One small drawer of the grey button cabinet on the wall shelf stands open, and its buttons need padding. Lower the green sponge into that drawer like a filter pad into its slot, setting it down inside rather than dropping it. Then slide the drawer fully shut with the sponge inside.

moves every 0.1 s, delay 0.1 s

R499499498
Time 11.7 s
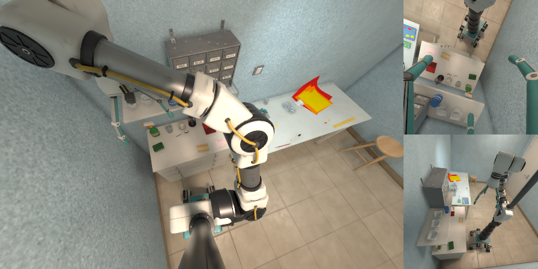C563 R449597314500600500401500486175t500404700i583548700m417548700e524568286

B504504500
B513513500
B523524500
B530531499
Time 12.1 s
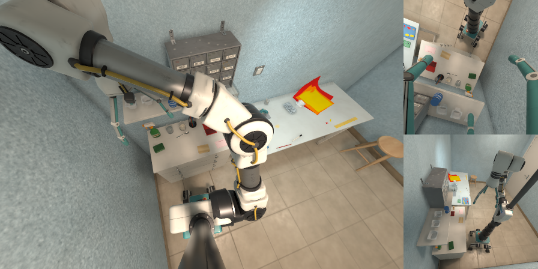C562 R447596314499600500401499486175t500404700i583548700m417548700e518569287

B530532499
R491500498 B523525500
B512512500
hold
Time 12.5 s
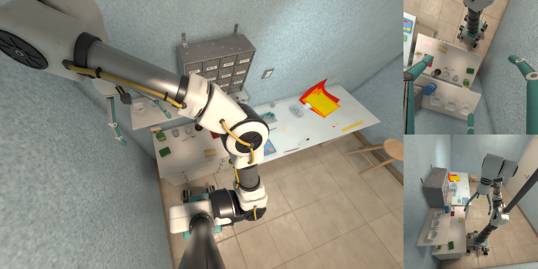C563 R448598313501600500401501486175t500404700i583548700m417548700e525569284

hold
hold
hold
hold
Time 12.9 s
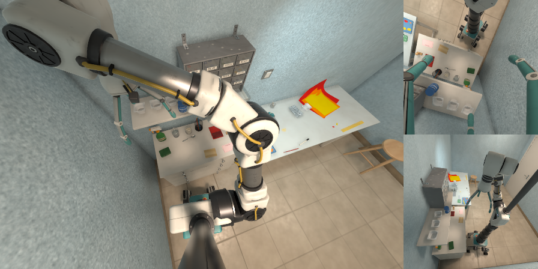C563 R450596314499600500401499486175t500404700i583548700m417548700e526568287

hold
hold
hold
hold
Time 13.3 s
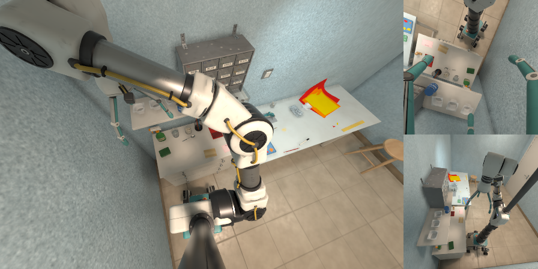C563 R448597314500600500401500486175t500404700i583548700m417548700e523569286

hold
hold
hold
hold
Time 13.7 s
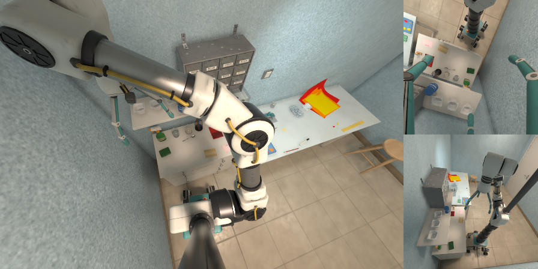C563 R449597314500600500401500486175t500404700i583548700m417548700e524569286

Rt500502499i497499499m503499499
Rt500514504i490494503m510494503
Rt500522506i489494503m511494503
Rt500522505i488493503m512493503
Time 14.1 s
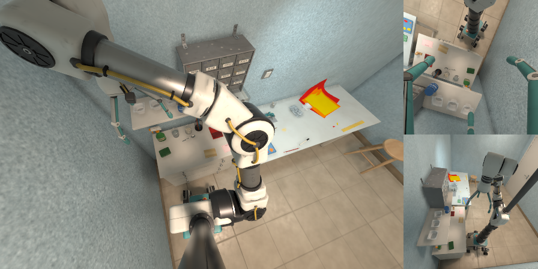C563 R449597314500600500401500486164t500412702i577545701m423545701e524568286

Rt500522504
Rt500523502i494496500m506496500
Rt500523502i494496500m506496500
Rt500523500i494496500m506496500
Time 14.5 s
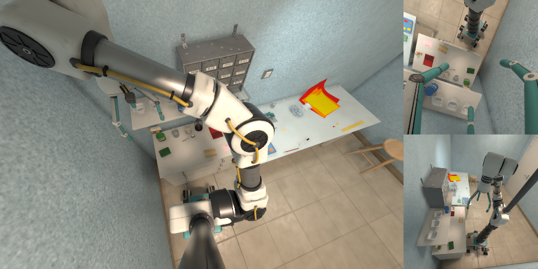C563 R449597314500600500401500486123t500447707i565537703m435537703e524569286

Rt500522499i494497500m506497500
Rt500522498i494497499m506497499
Rt500522497i494497499m506497499
Rt500521496i495497499m505497499
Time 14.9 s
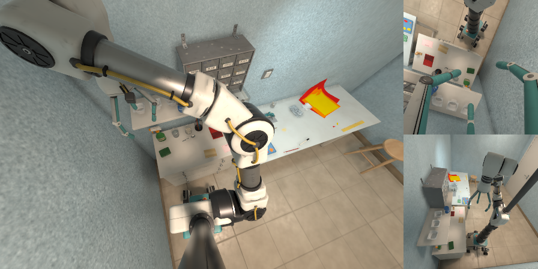C563 R448597314500600500401500486091t500476705i557533702m443533702e524569286

Rt500516495i494497498m506497498
Rt500510495i494497498m506497498
Rt500505497i495497498m505497498
Rt500502499i497498499m503498499
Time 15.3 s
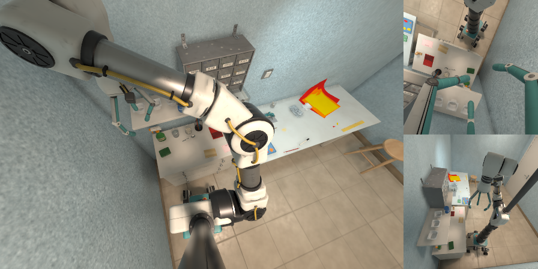C563 R448597314500600500401500486066t500494699i549528699m451528699e524569286

R498499497
R497499496
hold
R498499497
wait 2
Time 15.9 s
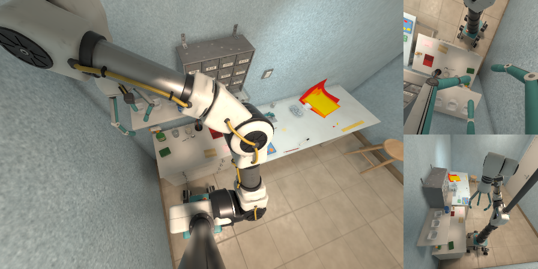C563 R448597313500600500401500486066t500494699i548528699m452528699e523569286

R498521506498497506500e524506526
R497542513496495511500e546516551
R497559520495492516500
R498565523494492518500
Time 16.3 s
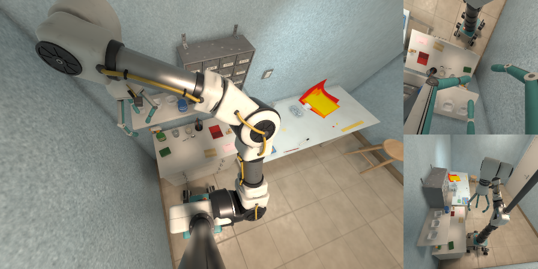C562 R448605316493600498402493483066t500494699i548528699m452528699e530570293

R498567519494492517500e555531550
R497568513495493516500e548532543
R496569511496494514500e542533537
R495570510496494512500e536534534
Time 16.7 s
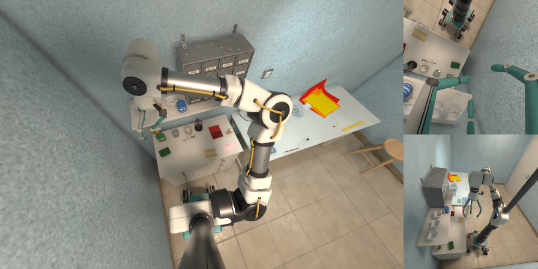C563 R445627322475596490407474476066t500494699i548528699m452528699e547580309

R496571509496495510500e530534530
R497571507497495509500e526534528
R497571505497496508500e523533525
R498570504498497508500e520533524
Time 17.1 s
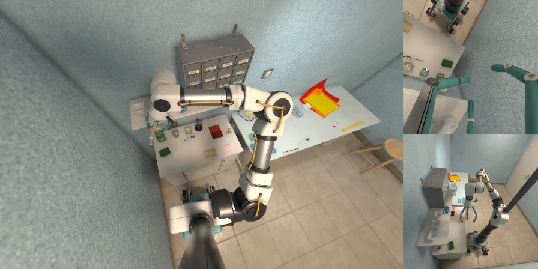C563 R443650325465592485412462472066t500494699i548528699m452528699e557590319

R498570503498497507500e516533522
R498570502498497506500e513533521
R498571502498497505500e510533520
R498571502499498505500e508533519
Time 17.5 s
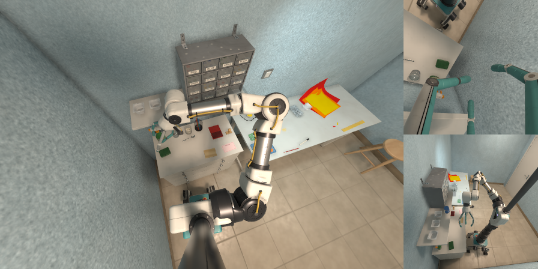C563 R442673326458589481416455470066t500494699i548528699m452528699e562600326

R498571501499498505500e506534519
R498570501499498506500e505536518
R498570501498497506500e503537518
R498571502498497505500
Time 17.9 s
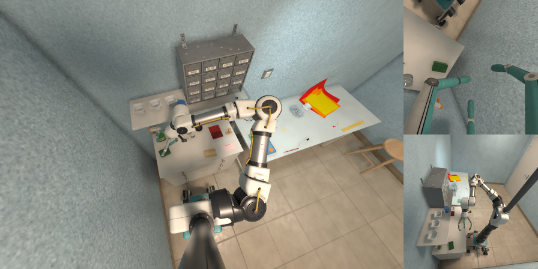C563 R442696327454586478420449468066t500494699i548528699m452528699e564611333

R499571502499498505500
R498571502499498505500e498541515
R498571501499498506500e497543514
R498571501499498506500e496546513
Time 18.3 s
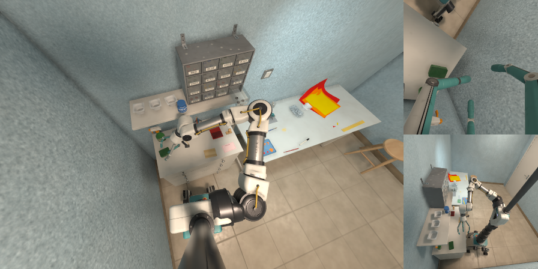C563 R441719328450583475424444467066t500494699i548528699m452528699e563624338

R498571502499498505500e496549512
R499571502499498505500e497552510
R498570505499498505500e497556508
R496570508499498505500
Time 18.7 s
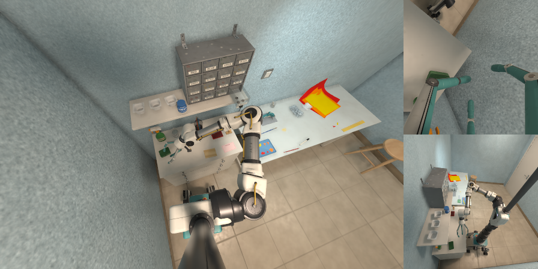C563 R440745329445578472429438466066t500494699i548528699m452528699e561644343

R494568516499498505500e493563503
R491565524499498504500
R487557534499499503500
R484549543500499502500
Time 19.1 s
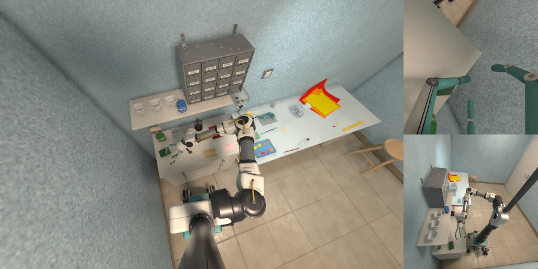C563 R437766336442575469433434465066t500494699i548528699m452528699e558665344

R481539552e475553492
R480531557e465545492
R478525560e456538491
R479522558e450533489
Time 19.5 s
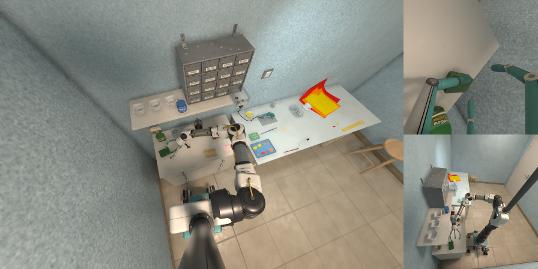C563 R432777352441574468434433465066t500494699i548528699m452528699e551678342

R485515542500501500500e460523491
hold
hold
hold
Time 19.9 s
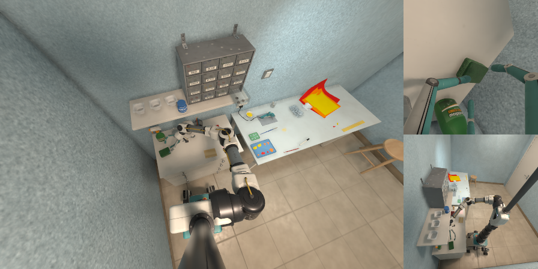C563 R428782365441574468434433465066t500494699i548528699m452528699e538687339

hold
hold
R497511498
R496523497
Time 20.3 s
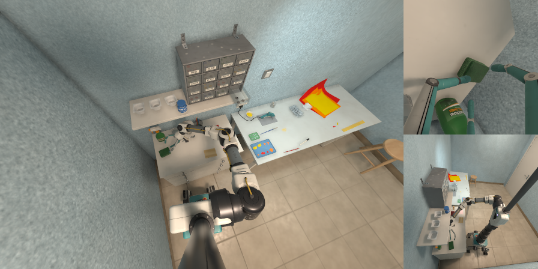C563 R428782365441574469434433465066t500494699i548528699m452528699e538687339

R494533496
R494534495
R492528494
R490519493e482511490
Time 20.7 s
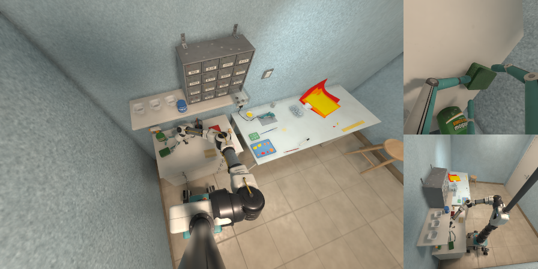C563 R427792364441574468434433465066t500494699i548528699m452528699e533693336

R491510494
hold
hold
hold
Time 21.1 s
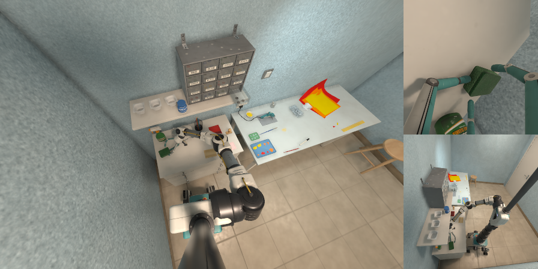C563 R424796363441574469434433465066t500494699i548528699m452528699e528696334

hold
hold
hold
R500498500
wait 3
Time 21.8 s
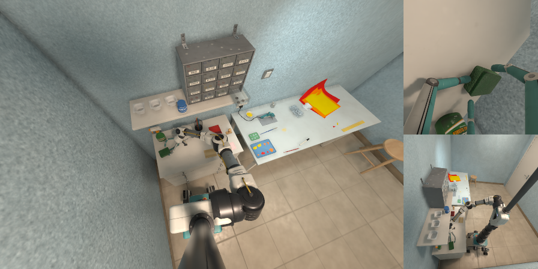C563 R424796364441574469434433465066t500494699i548528699m452528699e528696334

Ri491495500m509495500
Ri490494500m510494500
Ri491495500m509495500
Ri492495500m508495500
Ri493496500m507496500
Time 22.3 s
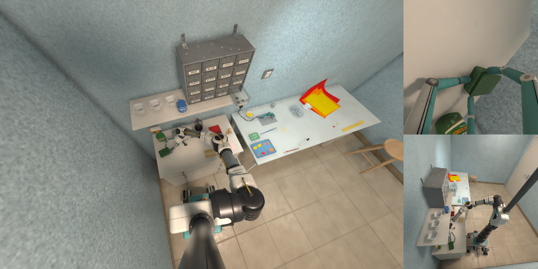C563 R424796364441574469434433465051t500494699i539523699m461523699e528696334

Rm505497500
hold
hold
Ri498499500
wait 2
R500485498
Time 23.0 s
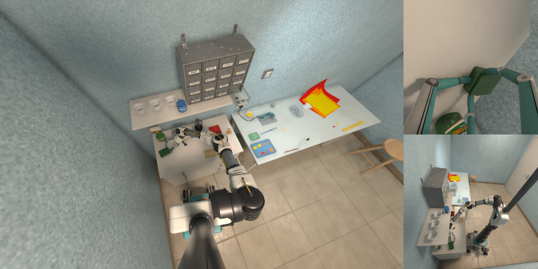C563 R424796364441574469434433465045t500494699i535520700m465520699e528696334

R501470496501501499500
R506457489502502498500e535463520
R511454479502504496500
R511465479
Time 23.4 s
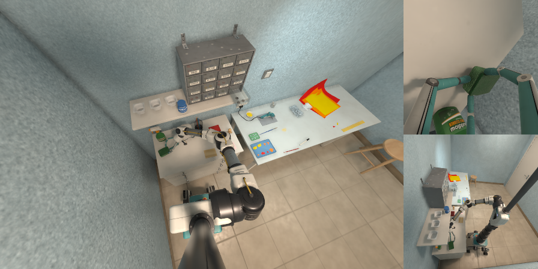C563 R425789363441575470433434465044t500494699i534520700m465520699e534691337

hold
R503493493500501499500
hold
hold
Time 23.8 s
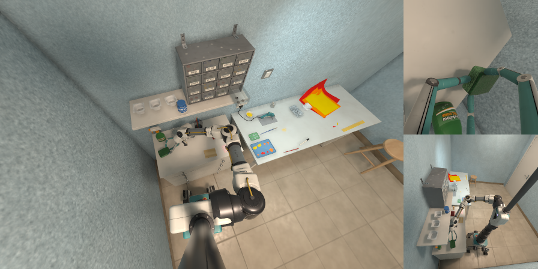C563 R427781358443577473430437467044t500494699i534520700m465520699e542681341

hold
hold
R507483484502502497500
R516468470503506493500e517442512
R525453460504508491500e520414512
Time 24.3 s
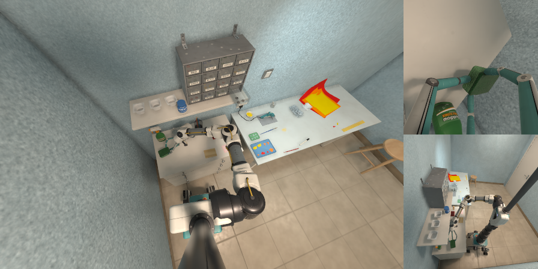C563 R428780357443578473430437467044t500494699i534520700m465520699e543679341

R530448457503510491500
R531444462502511491500e517416500
R531441468501512492500e525431495
R531438477500512493500e532440490
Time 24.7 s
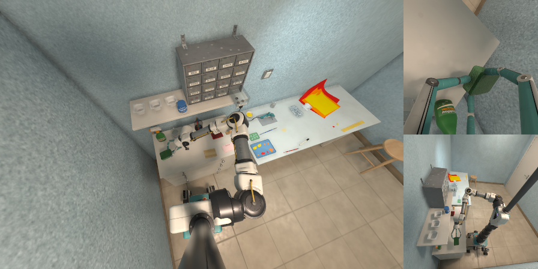C563 R437765346449584483421446472044t500494699i534520700m465520699e548651345

R530435485500512494500e534446487
R528434492500512495500e534449484
R527433497500513495500e534451481
R527433501499513496500e534453478
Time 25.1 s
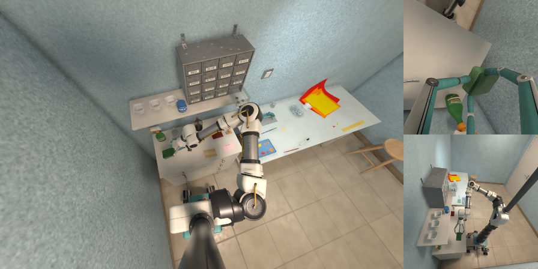C563 R447744341453588490414452483044t500494699i534520700m465520699e558630341

R527433502499513496500e534456475
R526433503499512496500e534459473
R526434503500512496500e533463472
R526433503500512496500e532466471
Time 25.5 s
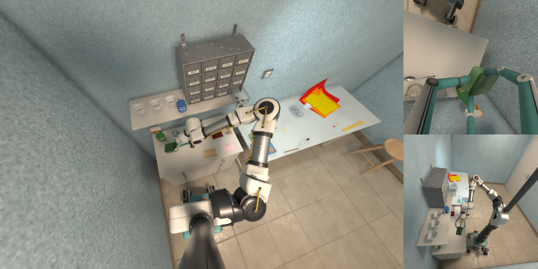C563 R456722343456590497410456496044t500494699i534520700m465520699e569615333

R526433503499512496500e531469470
R526433504499512496500e529472469
R526433504499512496500e527475469
R526433504500513496500e525477470
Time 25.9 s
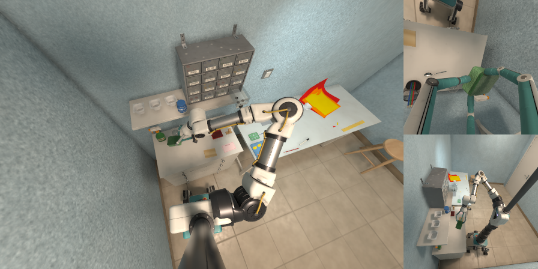C563 R465701345459591502409459509044t500494699i534520700m465520699e579604323

R526433504500513496500e523479470
R527434505500513496500e522481471
R530436506499513496500e520483471
R533438509499514496500
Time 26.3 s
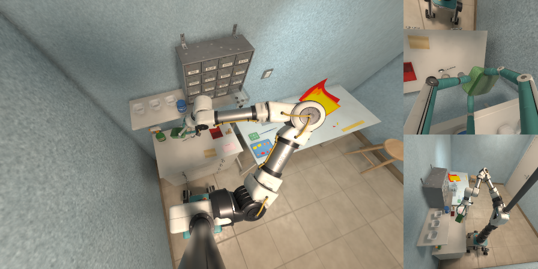C563 R475680347464593508410463523044t500494699i534520700m465520699e586596313

R537441511499515496500
R542446514500517497500
R546451517500518497500e523495474
R551457521500518498500e523498475
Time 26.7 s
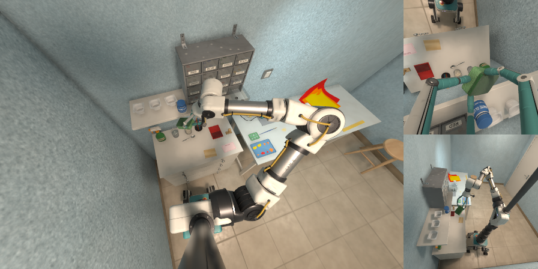C563 R487660351469594513414466538044t500494699i534520700m465520699e593592304

R554463524500519498500e523501478
R556471527500519498500
R558478529500519498500e526517492
R559485530501519499500
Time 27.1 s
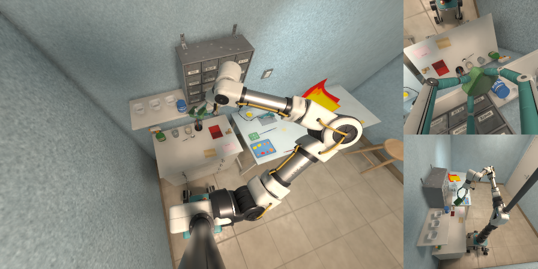C563 R505648360473595519423468555044t500494699i534520700m465520699e600592297

R560490531501519499500
R561494532501519500500
R560496532501519500500e520517493
R560498533501519500500e518516493
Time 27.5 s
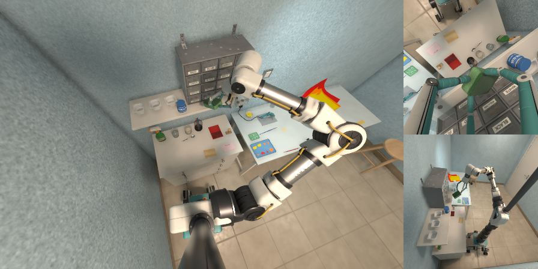C563 R525644370478595524436468570044t500494699i534520700m465520699e607598295

R560498533501518499500e517519497
R560498533501518499500e516522502
R561498533501518500500e514521503
R561499533501519500500e510516502
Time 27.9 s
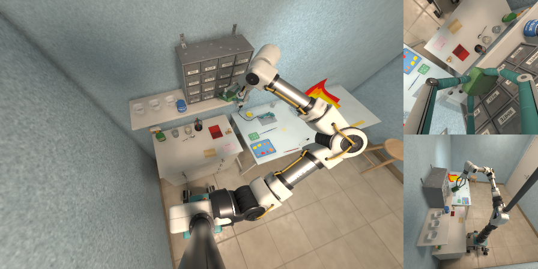C563 R548643383484594529454467582044t500494699i534520700m465520699e614605294

R557499531501518500500e507512501
R540499522501513499500e504507501
R522498511
R507498503
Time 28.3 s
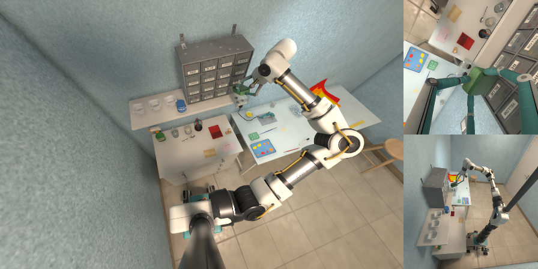C563 R564643392489594532469466589044t500494699i534520700m465520699e614608294

hold
hold
hold
hold
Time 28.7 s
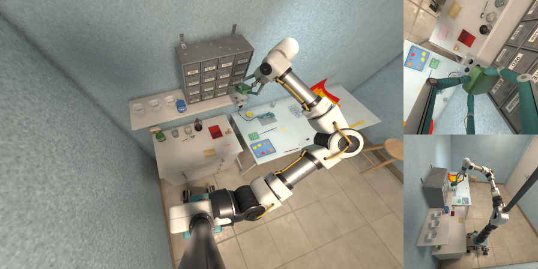C563 R566644393490594532471466590044t500494699i534520700m465520699e615608294

hold
R497498498
hold
hold
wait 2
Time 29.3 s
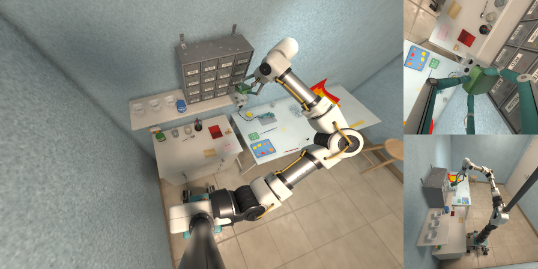C563 R566643393490594532471466589044t500494699i534520700m465520699e614608294

R497507507495501499500
R495515515490501497500
R492522523486501496500
R491523525486501496500
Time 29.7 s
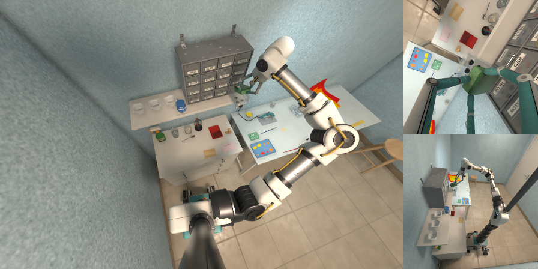C563 R565646396492596526471472592044t500494699i534520700m465520699e611606298

R491521524489501496500
R492517521492500497500
R492514520494500498500e472501525
R492512519496500498500
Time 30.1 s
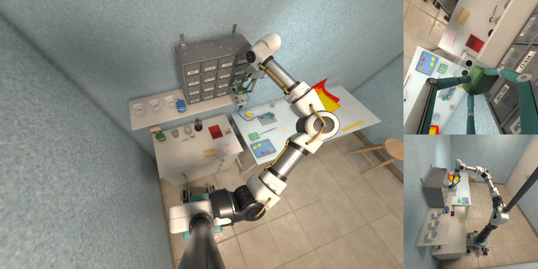C563 R564654403495599513471486595044t500494699i534520700m465520699e600605309

R492511519497500499500
R492510517498500499500
R495507512
hold
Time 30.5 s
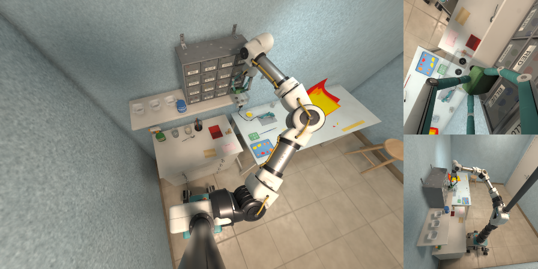C563 R562658409497600509471490595044t500494699i534520700m465520699e592605316

hold
hold
hold
Ri510506501m490506501
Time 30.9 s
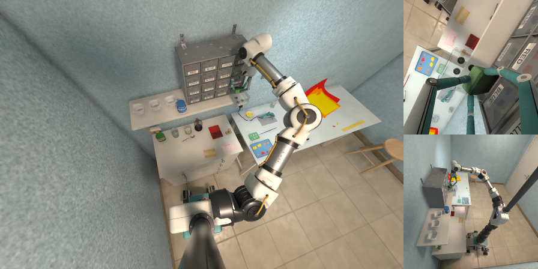C563 R562659410497600509471490595044t500493699i534520700m466520699e591606317

hold
Ri510506500m490506500
Ri510506500m490506500
Ri510506500m490506500
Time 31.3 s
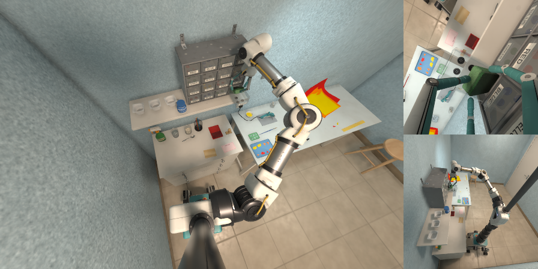C563 R562659410497600509471490595063t500494699i546527700m454527700e591606317

Ri510506499m490506499
Ri510506499m490506499
Ri507504499
hold
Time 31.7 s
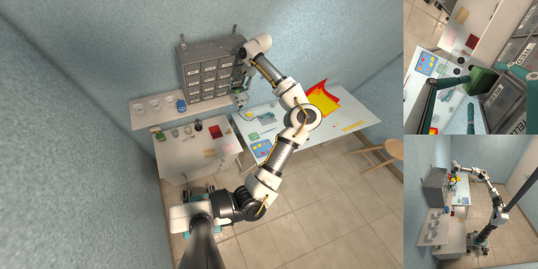C563 R562659410497600509471490595080t500494699i558533700m442533700e591606317

Ri503502500
Ri503502500
Ri503503500
hold
Ri501503499
R498503499500500501500i499502499
R499510499499500503500i498502499
R500518500499500505500i497502499
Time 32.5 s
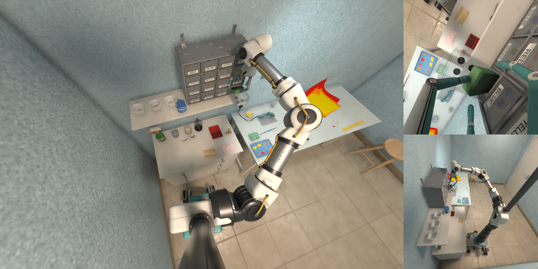C563 R561659411496599509470490595084t500493699i561535699m440535699e591606317

R501523501499501506500
R501523502499501505500i498502500
R500520501498501504500i500502501e505512503
R499517500499500503500i500500501e503508503
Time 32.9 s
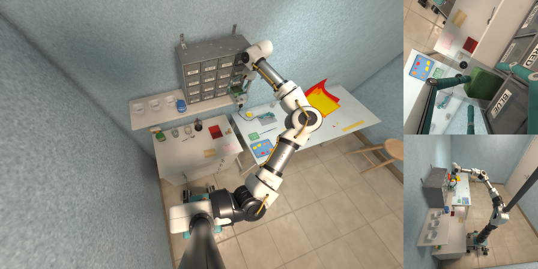C563 R561666411490599508471489595083t500493699i558536699m440535699e594610318

R499514500499500503500i502499501
R499511499
Ri502499500
R498503499500500501500
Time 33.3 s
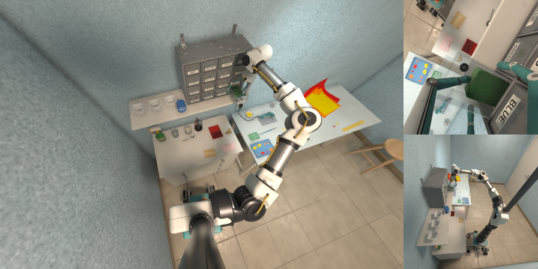C563 R561671411487599507472490595084t500493699i560535700m440535699e595612318

R498500498
hold
hold
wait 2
R500489494501500499500
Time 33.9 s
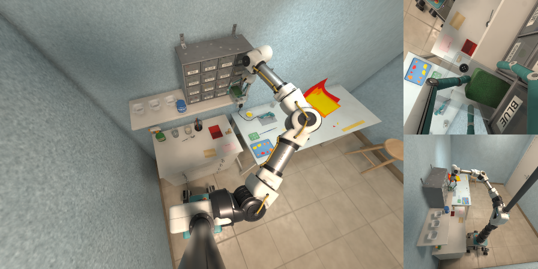C563 R561672411486599507472489595084t500494699i560535700m440535699e596612318

R501479490
R502467485504501498500
R505460480506501498500
R512462474510501498500e528489468
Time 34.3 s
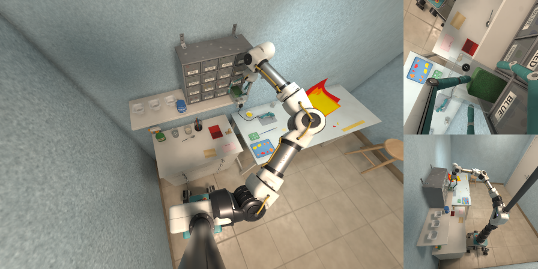C563 R562665409488599509472487595084t500494699i560535700m440535699e597611315

R521469469513501499500
R533483463517501501500
R542496460520500502500
R546509460522500503500
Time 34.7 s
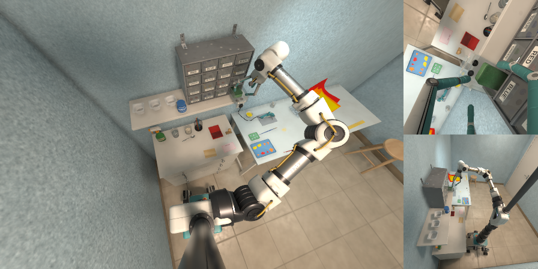C563 R572656399489595528473470592084t500494699i560535700m440535699e616612297

R542519463521500504500
R527530474518500504500
R512537486514500503500
R501530495508500502500
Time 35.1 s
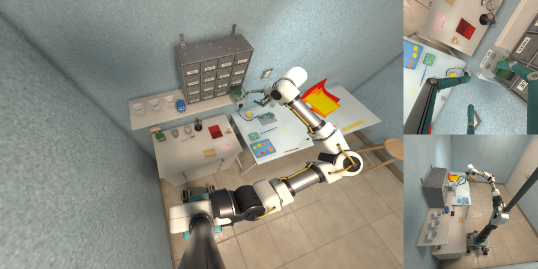C563 R582662392485587546475451584084t500494699i560535700m440535699e630629283

R497517499504500501500
R497505499
hold
hold
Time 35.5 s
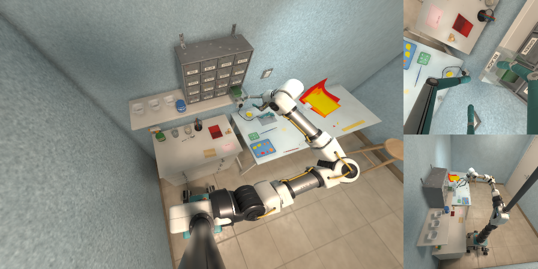C563 R582668392484585551475447581084t500494699i560535700m440535699e633638278

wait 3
R500499499
R501499499
hold
hold
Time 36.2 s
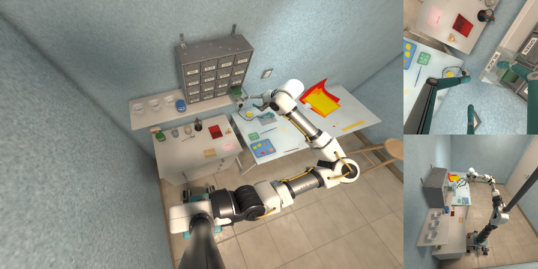C563 R583669392484585551475447581084t500494699i560535700m440535699e634638278

hold
hold
R495499510
R491499522
R487499532
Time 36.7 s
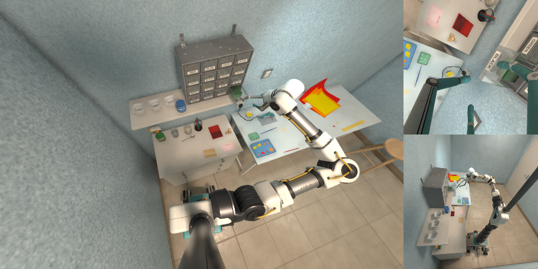C563 R582669393484585551475447581084t500494699i560535700m440535699e633636281

R485499536
R486498536i499501500
R486498536
R487498536i499502499
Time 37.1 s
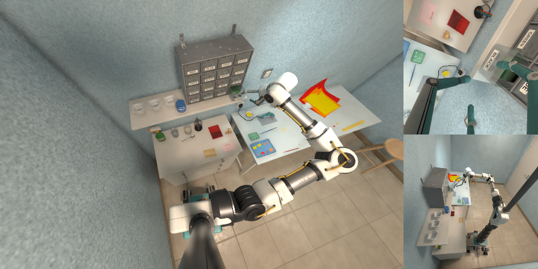C563 R579669404484585550475447581084t500494699i560534700m440535699e629631287

R486498535i499503499
R488498529
R490498522i501502500
R493498516i502501501
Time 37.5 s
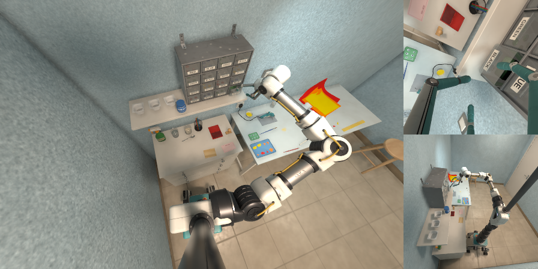C563 R575669416484585550475447581084t500494699i559536699m440535699e621625297

R495498513i502499501
R496499508
Ri499498500
R498499501i498502500
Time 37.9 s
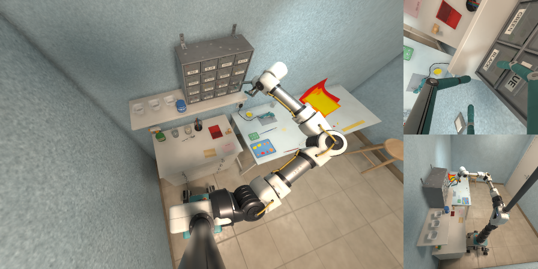C563 R574669420484585550475447581084t500494699i561533700m440535699e620624300

Ri498505499
Ri498508499
Ri499509499
R502497490t500467500i472488500m523487500e506501492
R508493472t500461500i473488500m518490500e516507480
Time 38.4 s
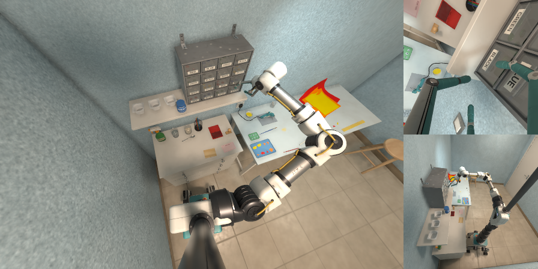C563 R574669421484585551474447581083t500493699i560533699m440535699e619624300

R513490455t500463500i484490500m509495500e525513467
R517487443t500474500i510505501m492504500
R518487440t500478500i521511501m486508500
R517488441t500480500i522512500m485509500
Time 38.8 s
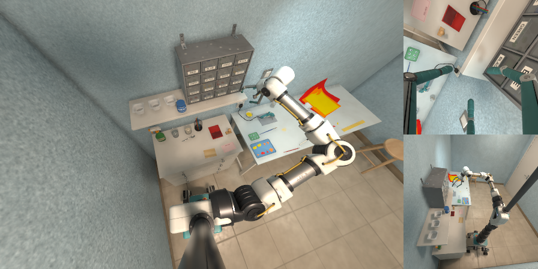C563 R578666407484584551475446581095t500445700i543526700m451528700e626627291

R513490452t500482499i519510499m485509499
R508493469t500487499i513507499m488507499
R502496485t500493500m493504500
hold
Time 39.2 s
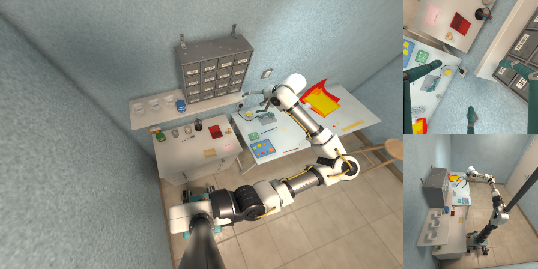C563 R582663394484584551475446581141t500423699i566538700m434539699e632636281

hold
R499498498
hold
hold
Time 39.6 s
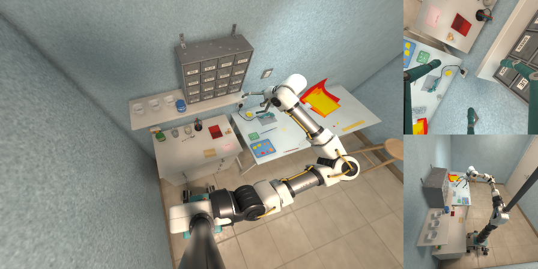C563 R582663393484585551475447581144t500422700i567539699m432539700e633636280

hold
hold
hold
hold
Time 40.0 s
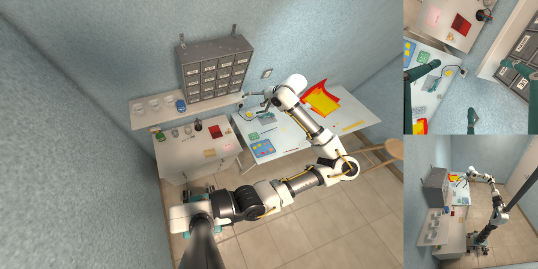C563 R582663393484585551475447581144t500422700i567539699m432539700e633636280

hold
hold
hold
hold
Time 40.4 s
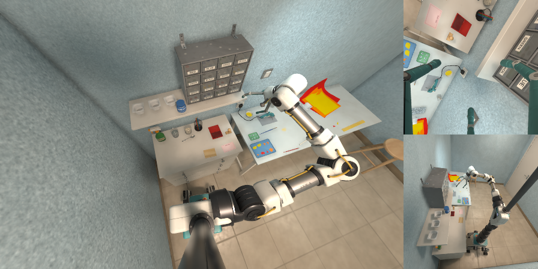C563 R582663393484585551475447581144t500422700i567539699m432539700e633636280

done
